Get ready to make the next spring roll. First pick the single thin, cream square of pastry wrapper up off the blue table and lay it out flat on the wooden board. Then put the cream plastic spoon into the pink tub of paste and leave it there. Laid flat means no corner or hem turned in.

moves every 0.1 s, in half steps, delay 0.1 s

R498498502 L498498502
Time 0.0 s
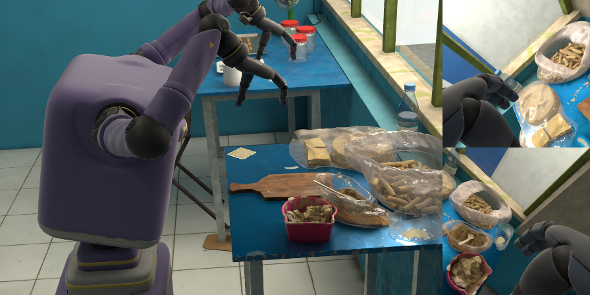C524 R516632608500600501600500502083t517489604i526592607m507592607e455629557 L533638716500600500400500498082t517511604i526408607m507408607e485618784

R496490502 L496490502e506508498
R494476502e520502504 L494476502e514512490
R492458502500500498500e528496509 L492460500500500498500e514506486
R494450502e528486513 L494448500e510498480
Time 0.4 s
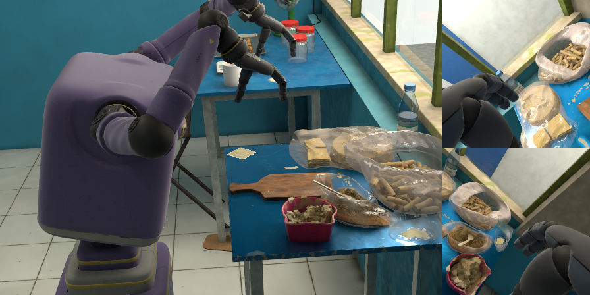C524 R516629608500600501600500502083t517489604i526592607m507592607e456629557 L533634716500600500400500498082t517511604i526408607m507408607e486619784

R496448502e526480516 L496448502e510494480
R500454502e522480514 L498456502e506492480
R500460502e516478512 L500462502e502488484
R498460502e514478512 L500460502e500488482
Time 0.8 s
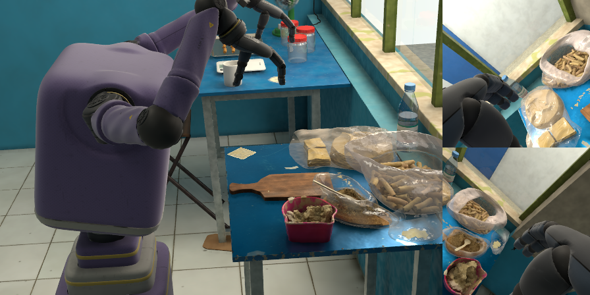C524 R516618608501600501600499502083t517489604i526592607m507592607e461625560 L532624716500600500400500498082t517511604i526408607m507408607e488617780

R500460502e516480514 L500462502e502490480
R502470502e518488514 L500472502e504500480
Re518502512 L502490502500500502500e506512484
R500498502 Le506512488
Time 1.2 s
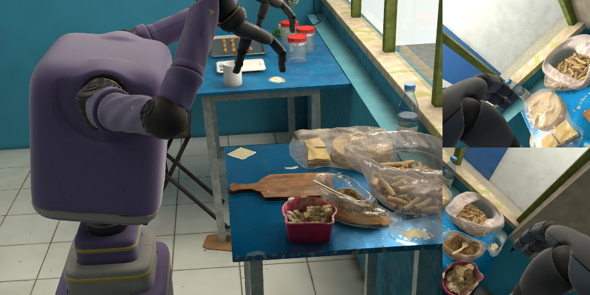C524 R516612608501600501600499502083t517489604i526592607m507592607e464621563 L533617716500600500400500498082t517511604i526408607m507408607e488616775

R500500502
hold
R496492502500500500500
L494498502t500496501i500505500m500505500
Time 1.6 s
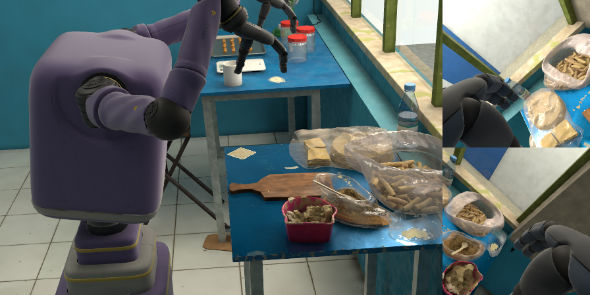C524 R517612608501600501600499501083t517489604i526592607m507592607e465622563 L533618716499600500400499498082t517511604i526408607m507408607e489617775

L490514508500506500500t500489501i500512500m500512500e496508518
L484536516500512500500i500512500m500512500e489514540
L476558524500520498500t500487500i500512500m500512500e477520570
R496498504 L467576529500526498500t500488500i500512500m500512500e466520583
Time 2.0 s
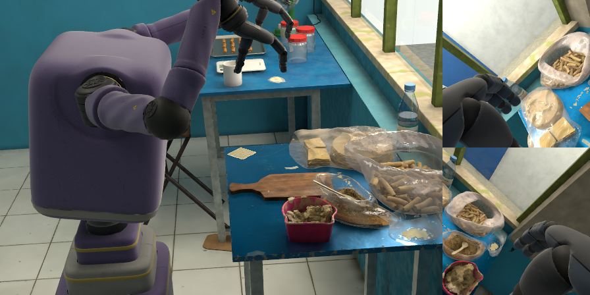C524 R517612608500600501600500501083t517489604i526592607m507592607e465621563 L531623718500600500400500504066t517501606i526419607m507419607e488618779

L463584533500528500500t500487500i500512500m500512500e464534579
L463586533500528502500t500487500i500512500m500512500e465552573
L463588533500528502500t500498500i500501500m500501500
L463588533500528500500t500498500i500501500m500500499
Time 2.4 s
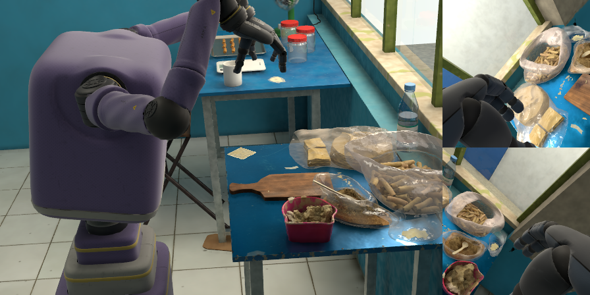C524 R516612608500600501600500501083t517489604i526592607m507592607e465621563 L524642725500600500403500525037t517486606i526433607m507433607e480625796

L463588533500528500500t500498500i500505500m500505500e455570555
L463588531500530500500i500505500m500505500
L463588531500530500500t500496500i500505500m500505500
L463588533500528500500t500499500i500501500m500501500
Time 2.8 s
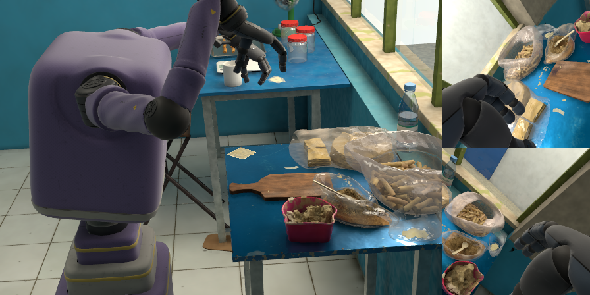C524 R516612608500600501600500501083t517489604i526592607m507592607e465621563 L516662731500600500411500545032t517485606i526436607m507436607e471639808

L465588533500528500500t500498500i500502500m500501500
L467588529500530500500t500499500
L470590525500526500500t500498500i500502500m500502500
L474592524500522500500m500501500
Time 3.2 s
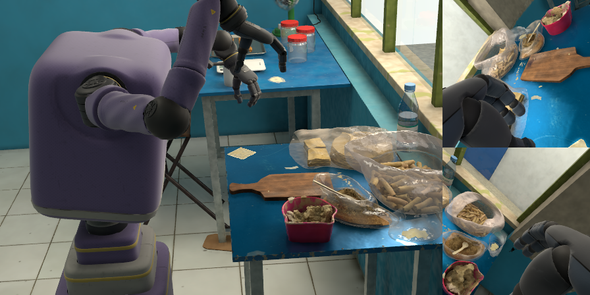C524 R516612608500600501600500501083t517489604i526592607m507592607e465621563 L509681738500600500423500563029t517483606i526438607m507438607e457647818

L482590516
L490586508500504500500
L496570504e494520498
L498548502
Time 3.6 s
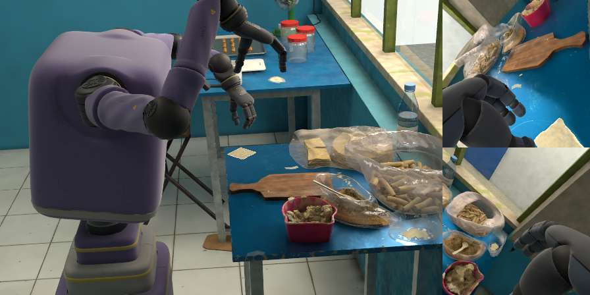C524 R516612608500600501600500501083t517489604i526592607m507592607e465621563 L506701741500600500428500569027t517482606i526439607m507439607e449653820

L498524500
hold
hold
hold
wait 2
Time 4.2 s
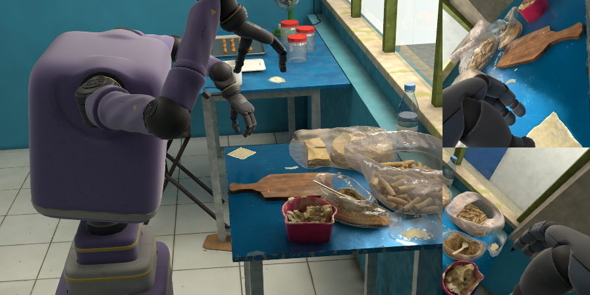C524 R516612608500600501600500501083t517489604i526592607m507592607e465621563 L506706741500600500428500569027t517482606i526439607m507439607e449655820

L498494498
hold
L498496500
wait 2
L498518498
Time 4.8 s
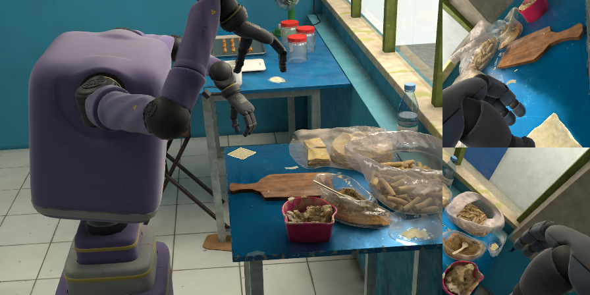C524 R516612608500600501600500501083t517489604i526592607m507592607e465621563 L506705741500600500428500569027t517482606i526439607m507439607e449655820

L500540498
L500554496
L502552496500502500500
L500542498
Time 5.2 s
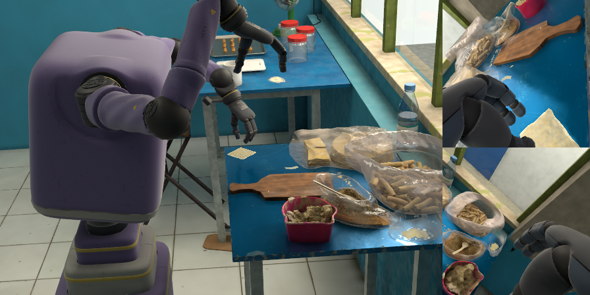C524 R516612608500600501600500501083t517489604i526592607m507592607e465621563 L506715740500600500428500569027t517482606i526439607m507439607e449660818

L500530498
L498522500
L498518500
L498516500
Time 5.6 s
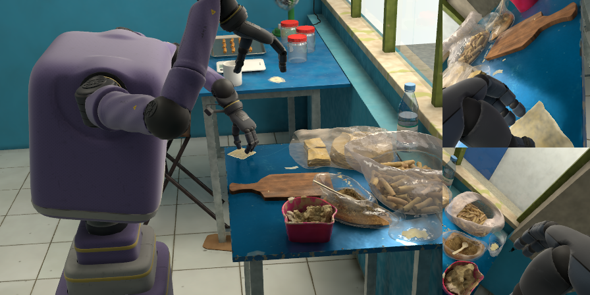C524 R516612608500600501600500501083t517489604i526592607m507592607e465621563 L507721740500600500428500570027t517482606i526439607m507439607e449662817

L498516500
Li500499500
Lm500499500
Lt500498500
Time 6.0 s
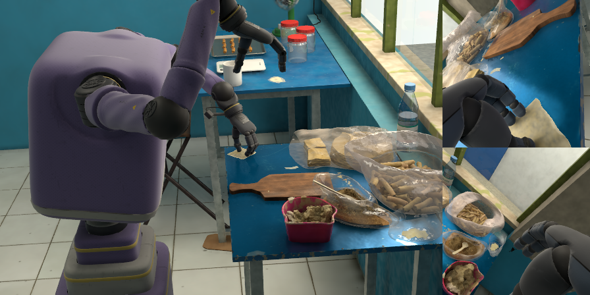C524 R516612608500600501600500501083t517489604i526592607m507592607e465621563 L507723740500600500428500569027t517482606i526439606m507439606e449663817

hold
Lt500494500i500504500m500504500
L496508502
L496506502i500504500m500504500
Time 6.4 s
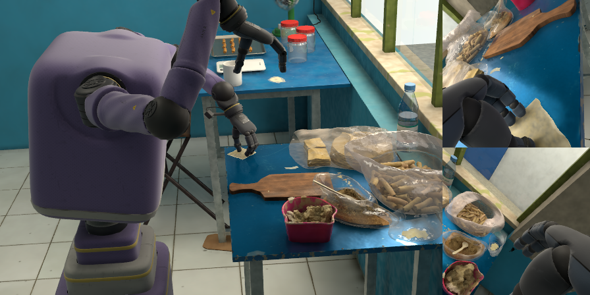C524 R516612608500600501600500501083t517489604i526592607m507592607e465622563 L507723740500600500428500569025t517482606i526441606m507441606e450663817

L498504500t500494499i500504500m500504500
Lt500493499i500504500m500504500
Li500504500m500504500
Lt500495500i500504500m500504500
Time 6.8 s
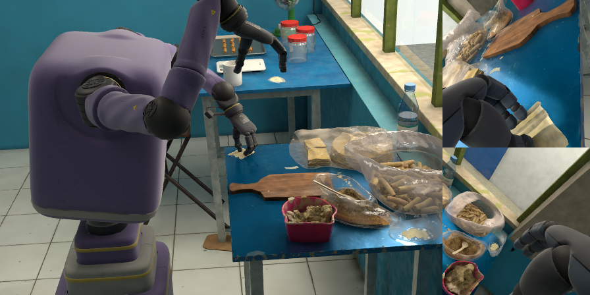C524 R516612608500600501600500501083t517489604i526592607m507592607e465622563 L507723740500600500428500570017t517478606i526446606m507446606e450663817

Lt500495500i500504500m500504500
Lt500495500i500504500m500504500
Lt500494500i500504501m500504501
Lt500493500i500504501m500504501
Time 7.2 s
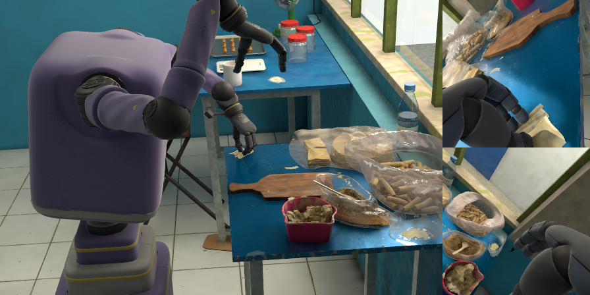C524 R516612608500600501600500501083t517489604i526592607m507592607e465621563 L507722740500600500428500570010t517476606i526451606m507451606e450663817

Lt500492499i500505500m500505500
L498502502t500491499i500506500m500506500
L498488502t500491499i500506500m500506500
L498470500
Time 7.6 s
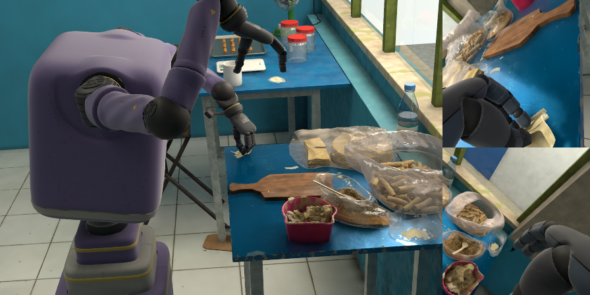C524 R516612608500600501600500501083t517489604i526592607m507592607e465622563 L507722740500600500428500569000t517470606i526457607m507457607e450663817

L498452500t500494500
L496448500t500494499
L498452500t500493499
L498462500t500493499i500502499m500502499
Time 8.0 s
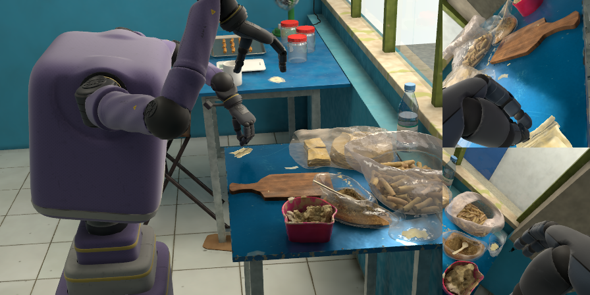C524 R516612608500600501600500501083t517489604i526592607m507592607e465621563 L507713740500600500428500570000t517467607i526458608m507458608e449660818

L498478500t500498499i500498499m500498499
Lt500498499
hold
Lt500497499i500501499
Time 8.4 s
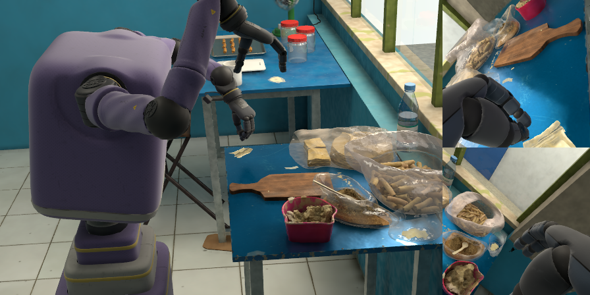C524 R516612608500600501600500501083t517489604i526592607m507592607e465621563 L507710740500600500428500570000t517466606i526456607m507456607e450658819

Lt500496499m500501499
Li500502499
hold
L498500500
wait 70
Lt500500499i500499499m500499499
Lt500505500i500494500m500493500
Lt500510500i500490500m500490500
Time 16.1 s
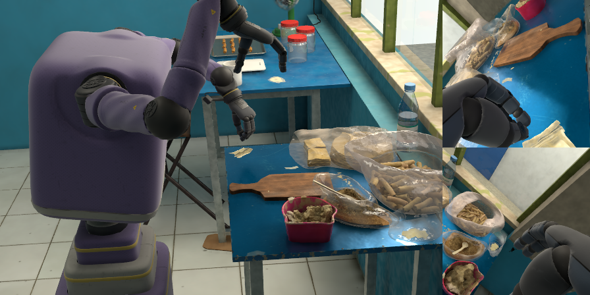C524 R516612608500600501600500501083t517489604i526592607m507592607e465621563 L507710740500600500428500570000t517465606i526455606m507455606e450658819

Li500491500m500491500
hold
hold
hold
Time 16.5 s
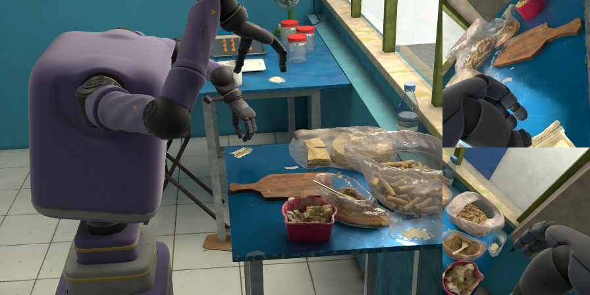C524 R516612608500600501600500501083t517489604i526592607m507592607e465621563 L507710740500600500428500570014t516474606i526445606m507445606e450658819

L498500502
L494514504
L492530508
L492536508e494506500
L492536508e496506500
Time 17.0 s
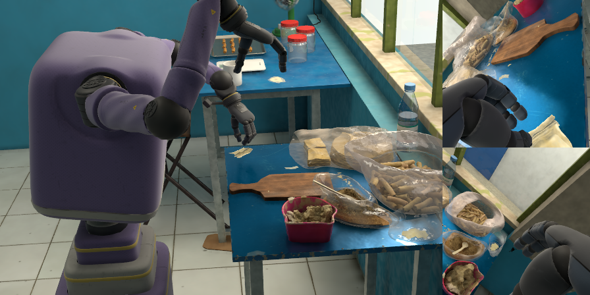C524 R516612608500600501600500501083t517489604i526592607m507592607e465621563 L506714741500600500428500570014t517474606i526445606m507445606e449659819

L494530506
L496526502
L498520500
L498518500
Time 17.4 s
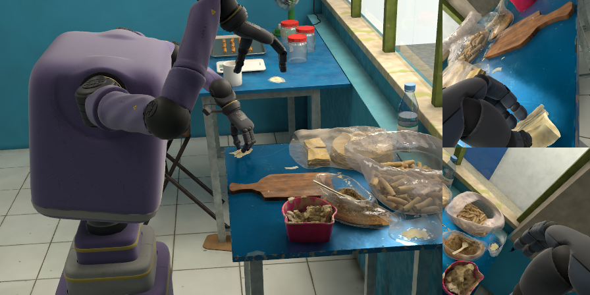C524 R516612608500600501600500501083t517489604i526592607m507592607e465621563 L505721742500600500428500570014t517475606i526445606m507445606e448661819

L498512500
hold
hold
hold
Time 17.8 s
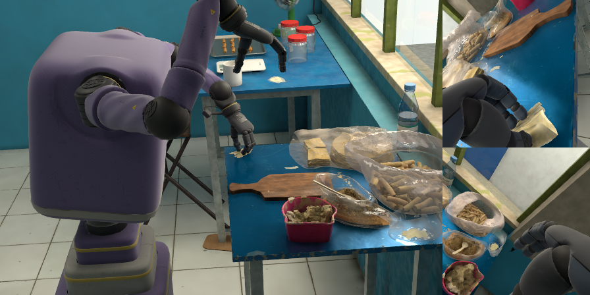C524 R516612608500600501600500501083t517489604i526592607m507592607e465621563 L505722742500600500428500570014t516475606i526445606m507445606e448662818

Lt500494500i500504500m500504500
Lt500493500
Li500505500m500505500
Lt500491499i500505500m500505500
Lt500490499i500505500m500505500
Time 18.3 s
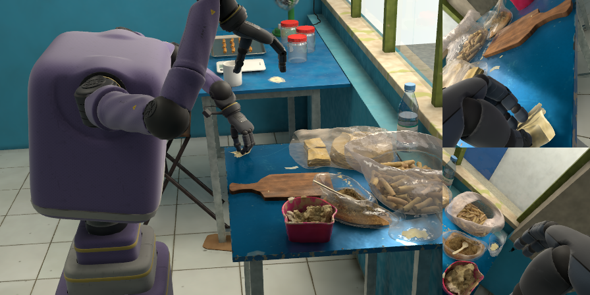C524 R516612608500600501600500501083t517489604i526592607m507592607e465622563 L505722742500600500428500569009t516474607i526449606m507449606e448661818

Li500505500m500505500
Lt500489498i500505500m500505500
Lt501489498i500505500m500505500
Lt501490498i500505500m500505500
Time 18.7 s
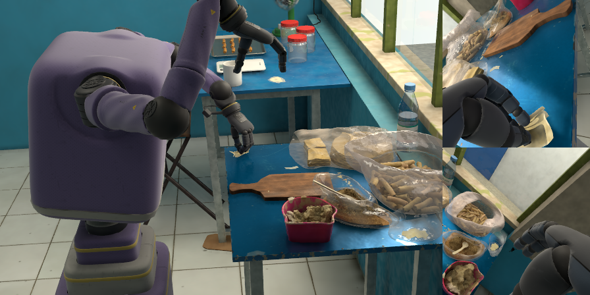C524 R516612608500600501600500501083t517489604i526592607m507592607e465622563 L505722742500600500428500569000t516470607i526455606m507455606e448661818

Lt501493498i500501499m500501499
Lt501491498i500503499m500502499
hold
hold
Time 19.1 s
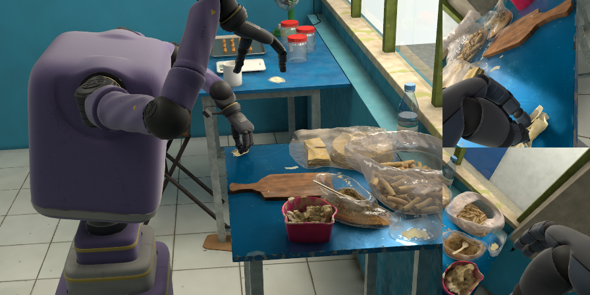C524 R516612608500600501600500501083t517489604i526592607m507592607e465622563 L505722742500600500428500570000t517468607i526456607m507456607e448661818

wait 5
L498492500
L498474500
L498458500
L496454500
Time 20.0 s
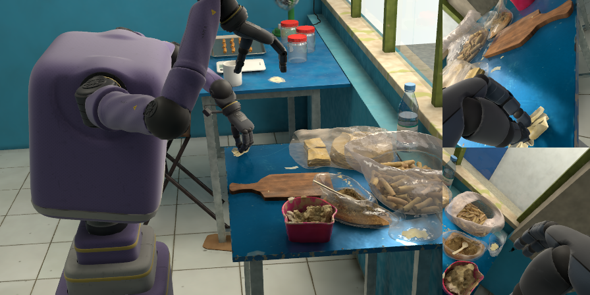C524 R517612608500600501600500501083t517489604i526592607m507592607e465622563 L505720742500600500428500570000t517468607i526456607m507456607e448661819

L496458500
L498464500
L498478500
hold
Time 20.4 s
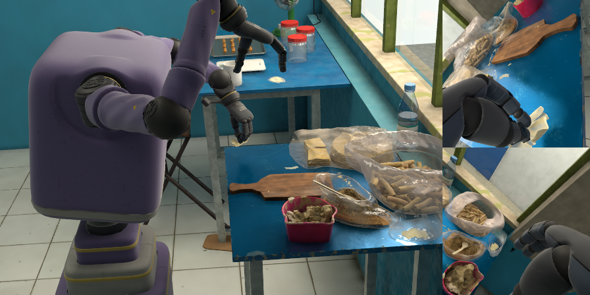C524 R516612608500600501600500501083t517489604i526592607m507592607e465621563 L505712742500600500428500570000t517468607i526456607m507456607e448657820

hold
hold
L510498478
L523496454
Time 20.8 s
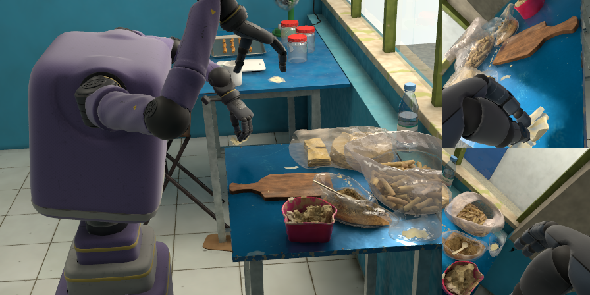C524 R516612608500600501600500501083t517489604i526592607m507592607e465621563 L505711742500600500428500569000t517468607i526456607m507456607e448657820

L535494431
L542494419e573528439
L544494413e575524429
L544496411e569522425
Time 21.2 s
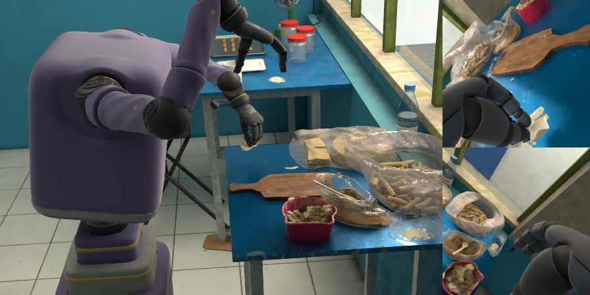C524 R517612608500600501600500501083t517489604i526592607m507592607e465622563 L514710726500600500428500570000t517468607i526456607m507456607e460663811

L544496411
L544494413
L544494413
L544494413
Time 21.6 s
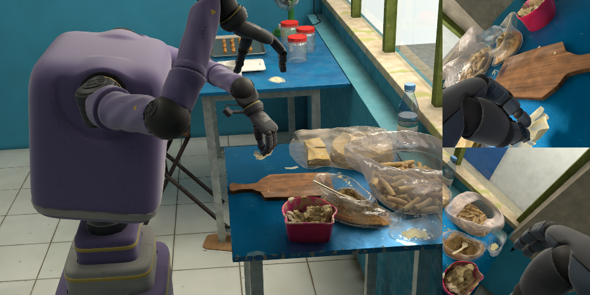C524 R516612608500600501600500501083t517489604i526592607m507592607e465621563 L523710707500600500428500570000t517468607i526456607m507456607e474667794

L544494413
L544494413
L544496415
L540500421e526490410
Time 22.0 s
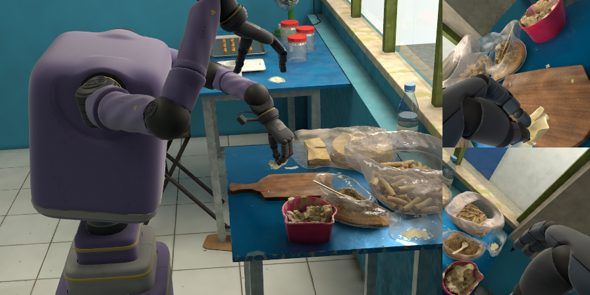C524 R516612608500600501600500501083t517489604i526592607m507592607e465621563 L533709688500600500428500570000t517468607i526456607m507456607e483668774

L529514439e515494426
L519530458
L508536480
L502534496
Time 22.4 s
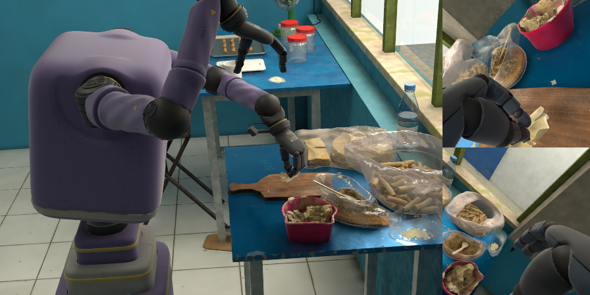C524 R516612608500600501600500501083t517489604i526592607m507592607e465621563 L539714675500600500428500570000t517468607i526456607m507456607e486667758

L500528504
L498520502
L496510502
L496506502
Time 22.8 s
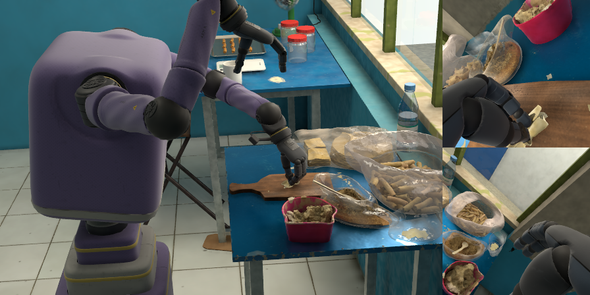C524 R516612608500600501600500501083t517489604i526592607m507592607e465621563 L540719675500600500428500570000t517468607i526456607m507456607e485670756

hold
hold
L496504502
L496502502t500499499i500496500m500496500
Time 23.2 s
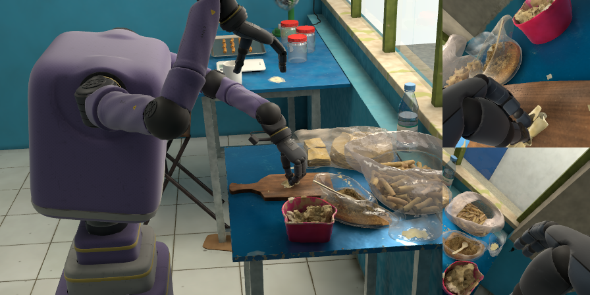C524 R516612608500600501600500501083t517489604i526592607m507592607e465621563 L540719675500600500428500570000t517468607i526456607m507456607e485670756

Lt500511499i500484500m500485500
Lt500520499i500477500m500482500
Lt500522498i500478499m500480499
Lt500519498i500482498m500484499
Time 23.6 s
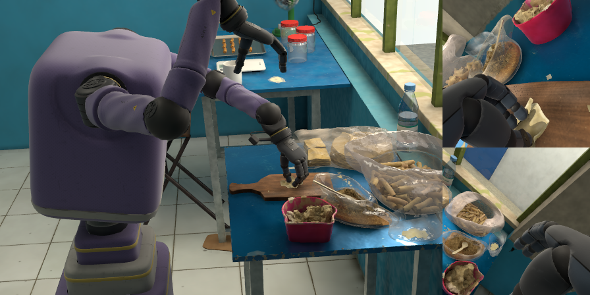C524 R516612608500600501600500501083t517489604i526592607m507592607e465621563 L540719675500600500428500570027t517481606i526438607m507438607e485670756

Lt500514498i500486498m500489499
Lt500505500m500493500
Lt500498500
Lt500495501i500497500
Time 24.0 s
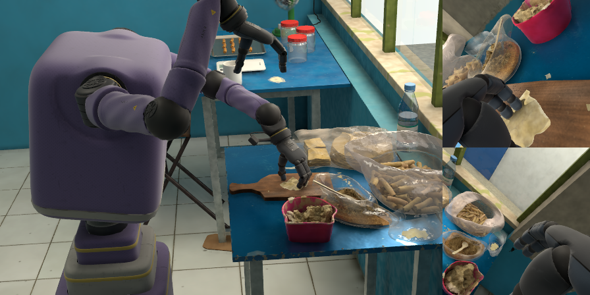C524 R516612608500600501600500501083t517489604i526592607m507592607e465621563 L540720675500600500428500570050t517493605i526427605m507427605e485670756

Lt500495501i500499500m500504501
Lt500495501i500501500m500505501
Li500504501
Lt500495500i500504501
hold
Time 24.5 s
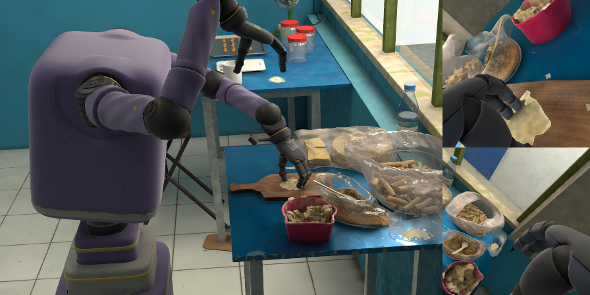C524 R516612608500600501600500501083t517489604i526592607m507592607e465621563 L540719675500600500428500570046t517490606i526429606m507429606e485670756

Li500502500m500502500
R500506506500498498500t500510501i500489500m500489500 L498492504t500505500i500493500m500493500
R504526514498496490500t500511501i500488500m500488500e482508486 L498474504t500507500i500492500m500492500
R510552524498496482500t500513501i500488500m500488500e472522477 L498458504t500508500m500494500
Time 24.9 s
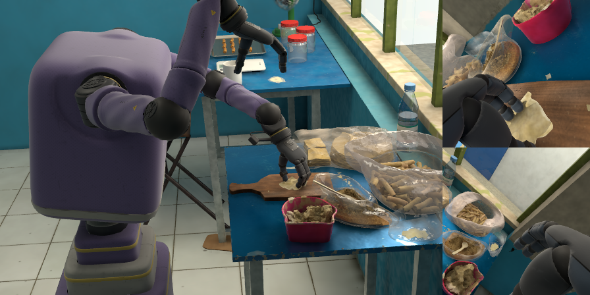C524 R517613608501600501600499502083t517491605i526590607m507590607e465622563 L540719675500600500428500570042t517487606i526430607m507430607e485670756

R513572532498496474500t500512500i500489500m500489500e470538475 L494452510i500498500
R519586538499494470500t500512500i500488500m500488500 L490446520
R521592540497492468500t500512500i500488500m500488500 L485434536
R519594540497492468500t500512500i500488500m500488500 L481424546
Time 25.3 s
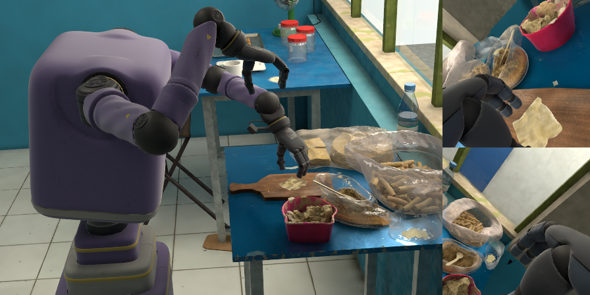C524 R521628614518598499598482506052t517507606i526574607m507574607e458629558 L539710677500600500428500570055t517495606i526424607m507424607e487666760

R519592540499494468500t500503500i500495500m500496500 L481422552e503466556
R519592540499494468500t501508499i500494498m500497499 L481428548e503466550
R521594540497492468500t500501500i500496500m500496500 L485444538e499474536
R521594540497492468500t500503500 L490464524
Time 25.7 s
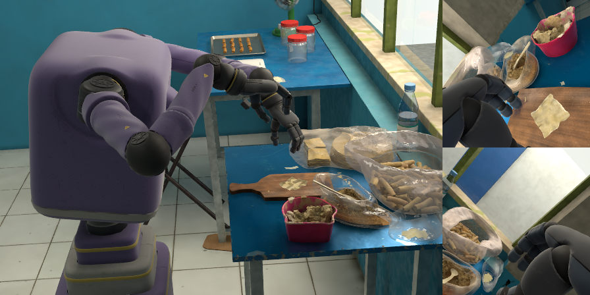C524 R526648622541591498591460511033t517516606i526564607m507564607e454639556 L535694687501600500428500570056t517495606i526424607m507424607e487660772

R521592540499494466500t500502500i500498500m500499500 L494482512
R521592538497494466500t501520495i500487496m500493498
R523588534497494466500t500505499i500496499m500498499
R523580528497494470500t501514496i500489496m500494498
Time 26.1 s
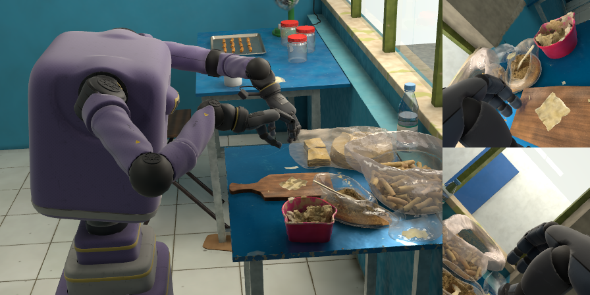C524 R532669631561579499578440517021t517523605i526559606m507559606e454653558 L534690690500600500428500570056t517495606i526424607m507424607e487658775

R524570522498496482500t499491502i500504501m500504501
R526560514498498492500i500505502m500505502
R530558509i500506502m500506502
R530554507500500498500
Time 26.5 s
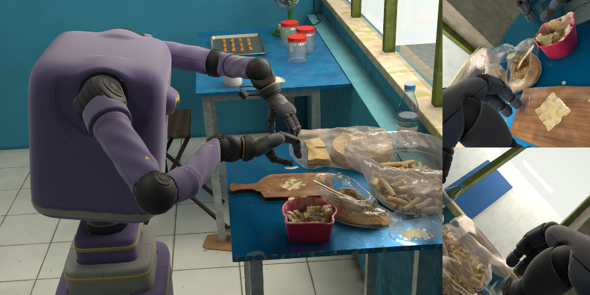C524 R537685636571570500568430521017t517525605i526557606m507557606e455665564 L534690690500600500428500570056t517495606i526424607m507424607e487658775

R526544504e512522518
R518530502e512512512
R508512500e506506508
hold
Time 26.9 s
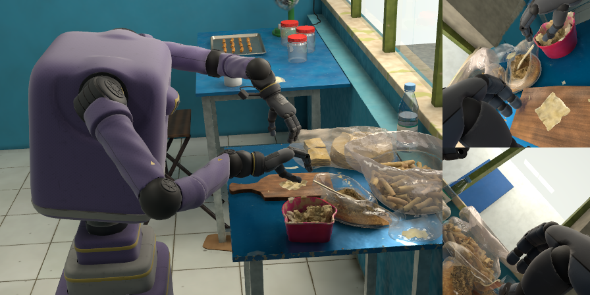C524 R543696636572569500568430521025t516520605i526560606m507560606e457670567 L534690690500600500428500570056t517495606i526424607m507424607e487658775

hold
hold
hold
hold
R496494502
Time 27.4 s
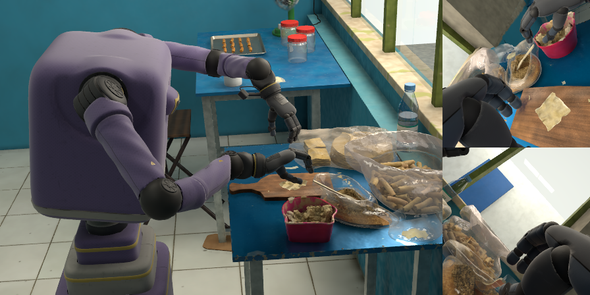C524 R543696636572569500568430521025t516520605i526560606m507560606e456671568 L534690690500600500428500570056t517495606i526424607m507424607e487658775

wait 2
R498496500
hold
R500498500
R510506500
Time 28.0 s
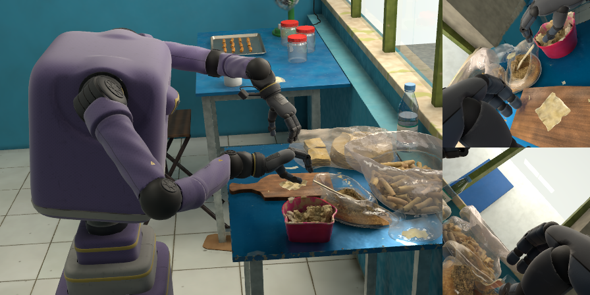C524 R543696636572569500568430521025t516520605i526560606m507560606e456670567 L534690690500600500428500570056t517495606i526424607m507424607e487658775

R520516498
R522518498
R520514500
R520510502
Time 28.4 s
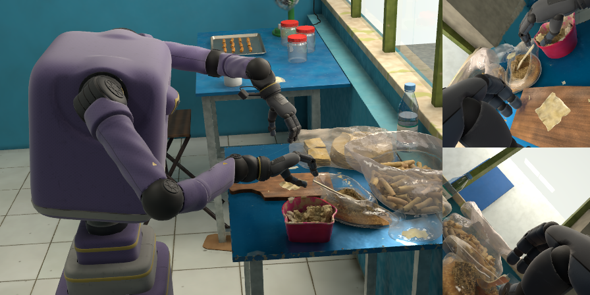C524 R547699636572569500568430521025t516520605i526560606m507560606e457672569 L534690690500600500428500570056t517495606i526424607m507424607e487658775

R520508500
R512504502
hold
hold
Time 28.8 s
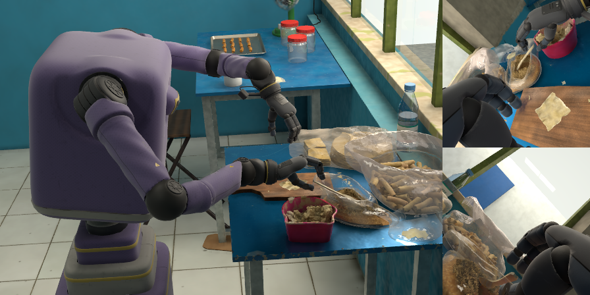C524 R551701636572569500568430521025t516520605i526560606m507560606e459673571 L534690690500600500428500570056t517495606i526424607m507424607e487658775

hold
Rt500505500i500495500m500495500
hold
Rt500505500i500495500m500495500
Rt500504500i500495500m500495500
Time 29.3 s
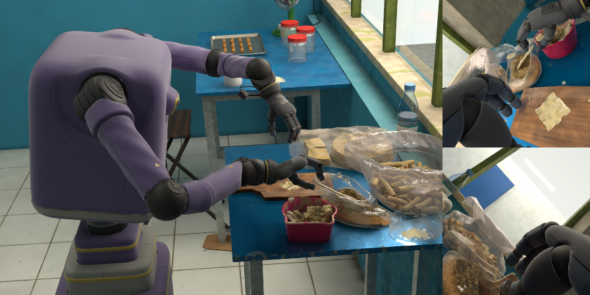C524 R551701636572569500568430521017t516524605i526556606m507556606e459673571 L534690690500600500428500570056t517495606i526424607m507424607e487658775

Rt500503500i500495500m500495500
Rt500504500i500495500m500495500
Rt500504500i500495500m500495500
Rt500504500i500495500m500495500
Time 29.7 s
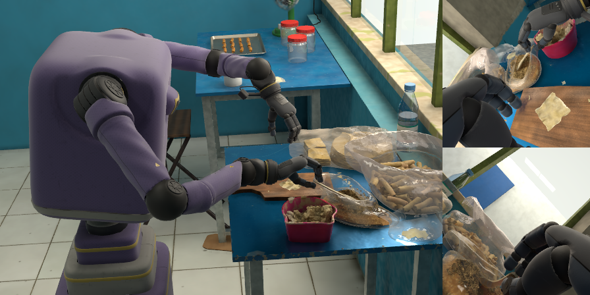C524 R551701636572569500568430521007t517528605i526550606m507550606e459673571 L534690690500600500428500570056t517495606i526424607m507424607e487658775

Rt500504500i500495500m500495500
Rt500504500i500495500m500495500
Rt500501500i500495500m500500499
Rt500499500i500494500m500501500
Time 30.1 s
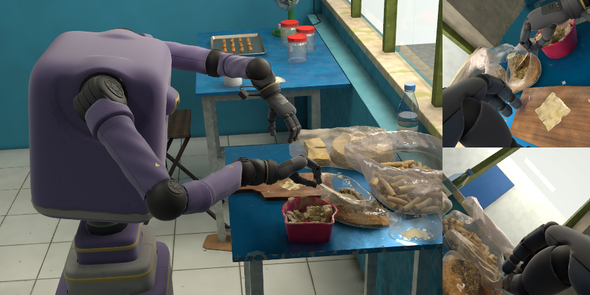C524 R551701636572569500568430521000t517531606i526545607m507545607e459673571 L534690690500600500428500570056t517495606i526424607m507424607e487658775

Rt500505499i500497499m500498499
Rt500509497i500495497m500497498
Rt501513496i500493496m500496498
hold
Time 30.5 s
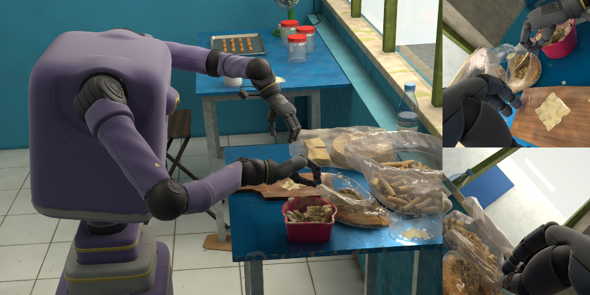C524 R551701636572569500568430521000t518532605i526544606m507544606e459673571 L534690690500600500428500570056t517495606i526424607m507424607e487658775

hold
hold
hold
hold
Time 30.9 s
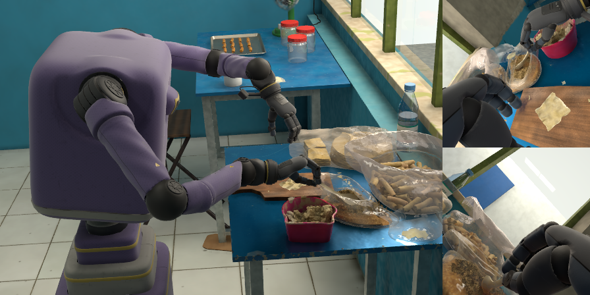C524 R551701636572569500568430521000t519534605i526544606m507544606e459673571 L534690690500600500428500570056t517495606i526424607m507424607e487658775

hold
hold
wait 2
R494490500
R488472500
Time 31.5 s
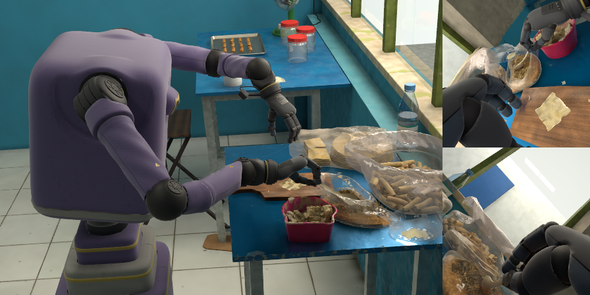C524 R551701636572569500568430521000t519534605i526544606m507544606e459673571 L534690690500600500428500570056t517495606i526424607m507424607e487658775

R486454500
R484444500e506472486
R484438500e508468484
R484428500e506466484
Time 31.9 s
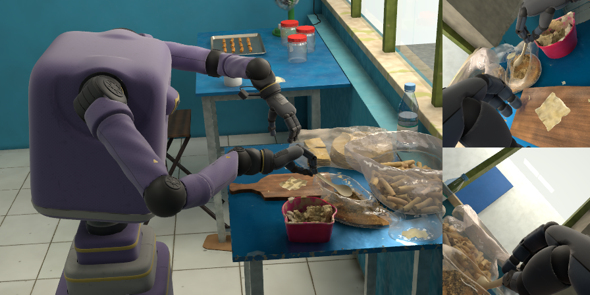C524 R548692636572569500568430521000t519534605i526544606m507544606e459670569 L534690690500600500428500570056t517495606i526424607m507424607e487658775

R486426500
R488436502
R492458502
R496478500
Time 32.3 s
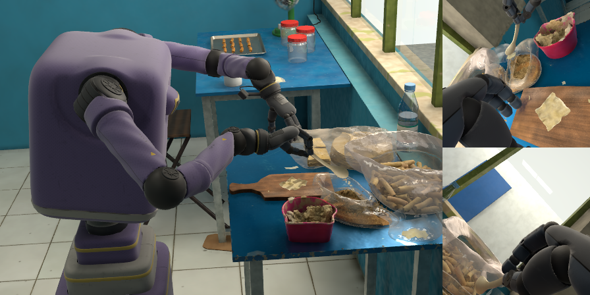C524 R546677636572569500568430521000t519534605i526544606m507544606e460662565 L534690690500600500428500570056t517495606i526424607m507424607e487658775

hold
hold
R498498502
hold
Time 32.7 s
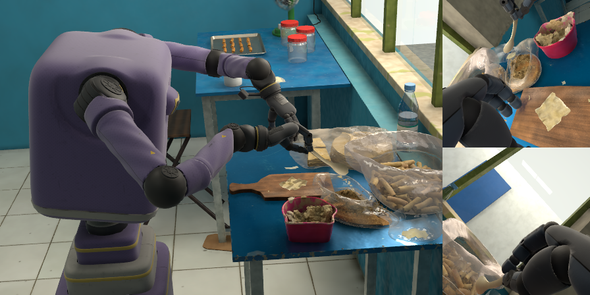C524 R546677636572569500568429521000t519534605i526544606m507544606e460662565 L534690690500600500428500570056t517495606i526424607m507424607e487658775

hold
R498498502
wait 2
R482500486494504498500
R465504469490508498500
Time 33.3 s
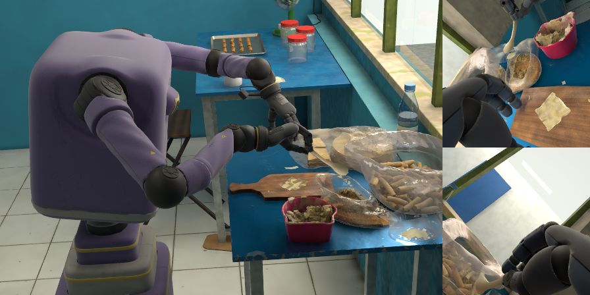C524 R546677636572569500568429521000t519534605i526544606m507544606e460662565 L534690690500600500428500570056t517495606i526424607m507424607e487658775

R449506455486510496500
R443506447484510496500
R441508445482512496500
R443510445482514496500
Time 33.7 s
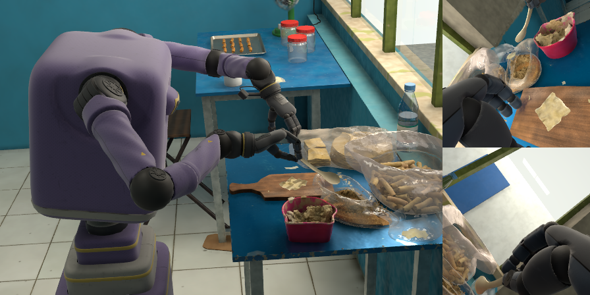C524 R536678627573567489567430523000t519534605i526544606m507544606e452660559 L534690690500600500428500570056t517495606i526424607m507424607e487658775

R447518449482514494500e462480477
R455528457484512496500
R469538471490506498500
R480548484
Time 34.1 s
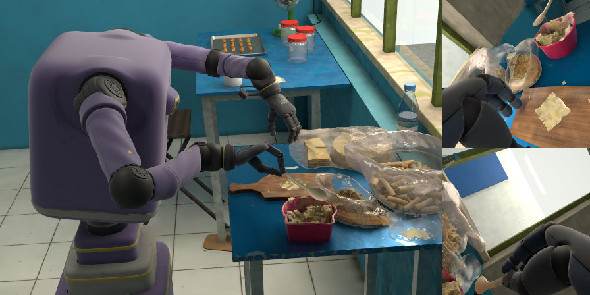C524 R525683615574562474567430525000t519534605i526544606m507544606e443656554 L534690690500600500428500570056t517495606i526424607m507424607e487658775

R492554494
R496554500
R498544502
R498532502
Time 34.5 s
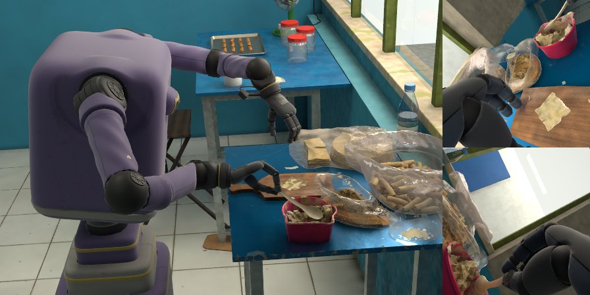C524 R523694613574561472567431526000t519534605i526544606m507544606e441659555 L534690690500600500428500570056t517495606i526424607m507424607e487658775

R498526502
R498522502
R498512502
hold
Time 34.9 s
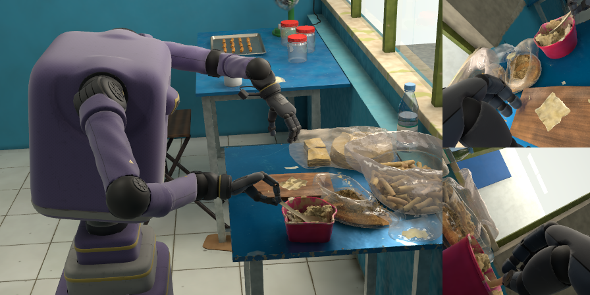C524 R523701613574561472567431526000t519534605i526544606m507544606e441663556 L534690690500600500428500570056t517495606i526424607m507424607e487658775

hold
hold
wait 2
R500494500
hold
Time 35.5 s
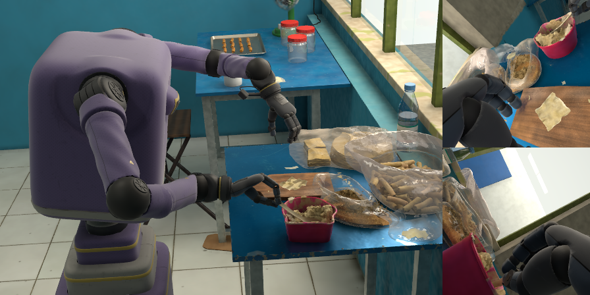C524 R523702613574562472567431526000t519534605i526544606m507544606e441663556 L534690690500600500428500570056t517495606i526424607m507424607e487658775

hold
R498498502
hold
Rt499507498i500495498m500498499
Rt498500499i500503499m500504500
Rt498492500i500511500m500511500
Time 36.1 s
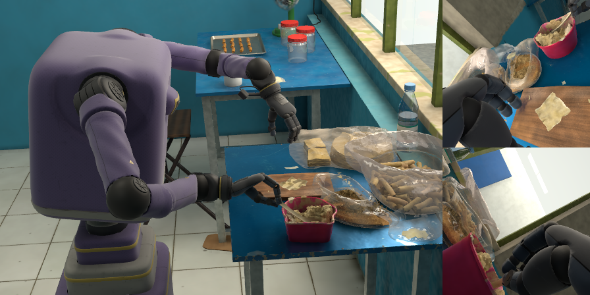C524 R523701613574562472567431526000t519534605i526544606m507544606e441663556 L534690690500600500428500570056t517495606i526424607m507424607e487658775

Rt498489500i500513500m500511500
Rt498489500i500511500m500511500
Rt499494500i500505500m500505500
hold
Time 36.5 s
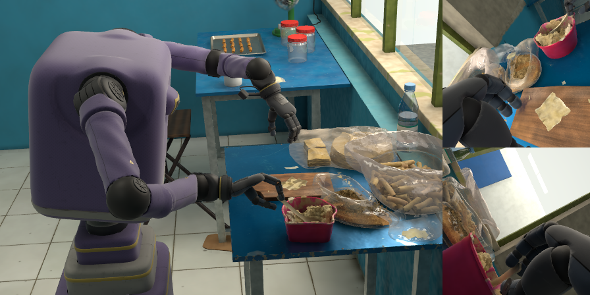C524 R523701613574562472567431526018t517524605i526557606m507557606e441663556 L534690690500600500428500570056t517495606i526424607m507424607e487658775

hold
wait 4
R490492504
R478486506
R470480503
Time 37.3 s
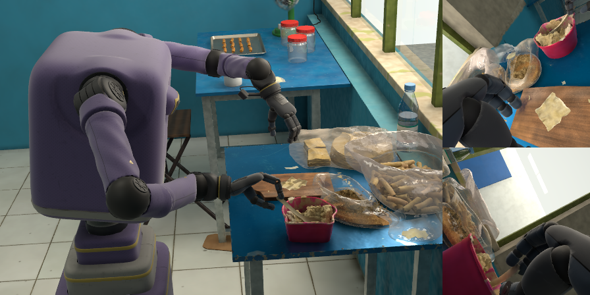C524 R522701613574562473567431526020t516522605i526558606m507558606e441663556 L534690690500600500428500570056t517495606i526424607m507424607e487658775

R468476497
R472474477500502498500
R477472456
R477470436
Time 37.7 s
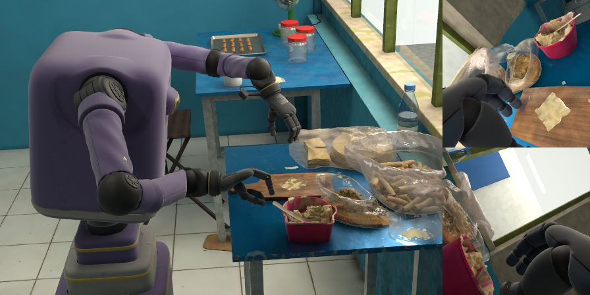C524 R516696610574561472567430526020t516522605i526558606m507558606e437659553 L534690690500600500428500570056t517495606i526424607m507424607e487658775

R476464420
R476462414
R478464418
R481470432
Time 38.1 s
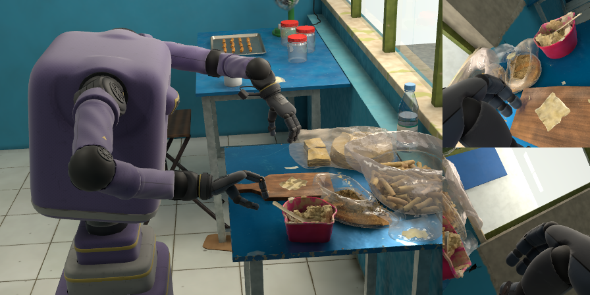C524 R511689593574561472567431526020t516522605i526558606m507558606e426640548 L534690690500600500428500570056t517495606i526424607m507424607e487658775

R485476448
R491484468
R494492488
hold
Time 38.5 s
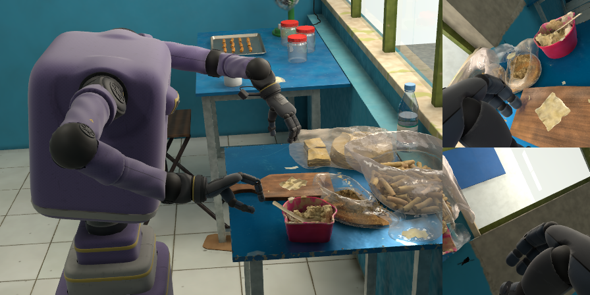C524 R509685583574561472567431526020t516522605i526558606m507558606e419627547 L534690690500600500428500570056t517495606i526424607m507424607e487658775

hold
hold
hold
hold
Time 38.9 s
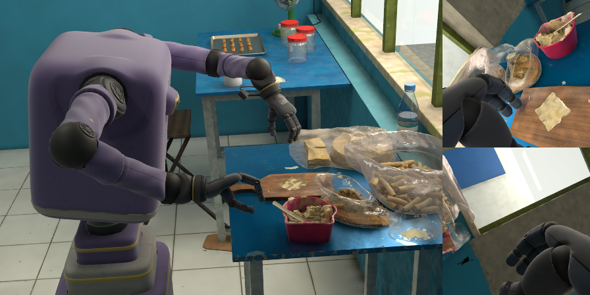C524 R509685583574561472567431526020t516522605i526558606m507558606e419627547 L534690690500600500428500570056t517495606i526424607m507424607e487658775

L498496502
R498498502
hold
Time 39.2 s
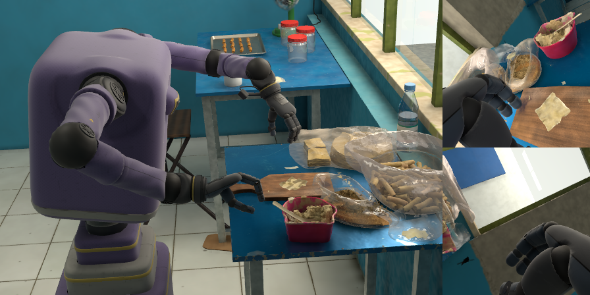C524 R509685583574561472567431526020t516522605i526558606m507558606e419627547 L534690690500600500428500570056t517495606i526424607m507424607e487658775

hold
hold
hold
hold
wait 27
done
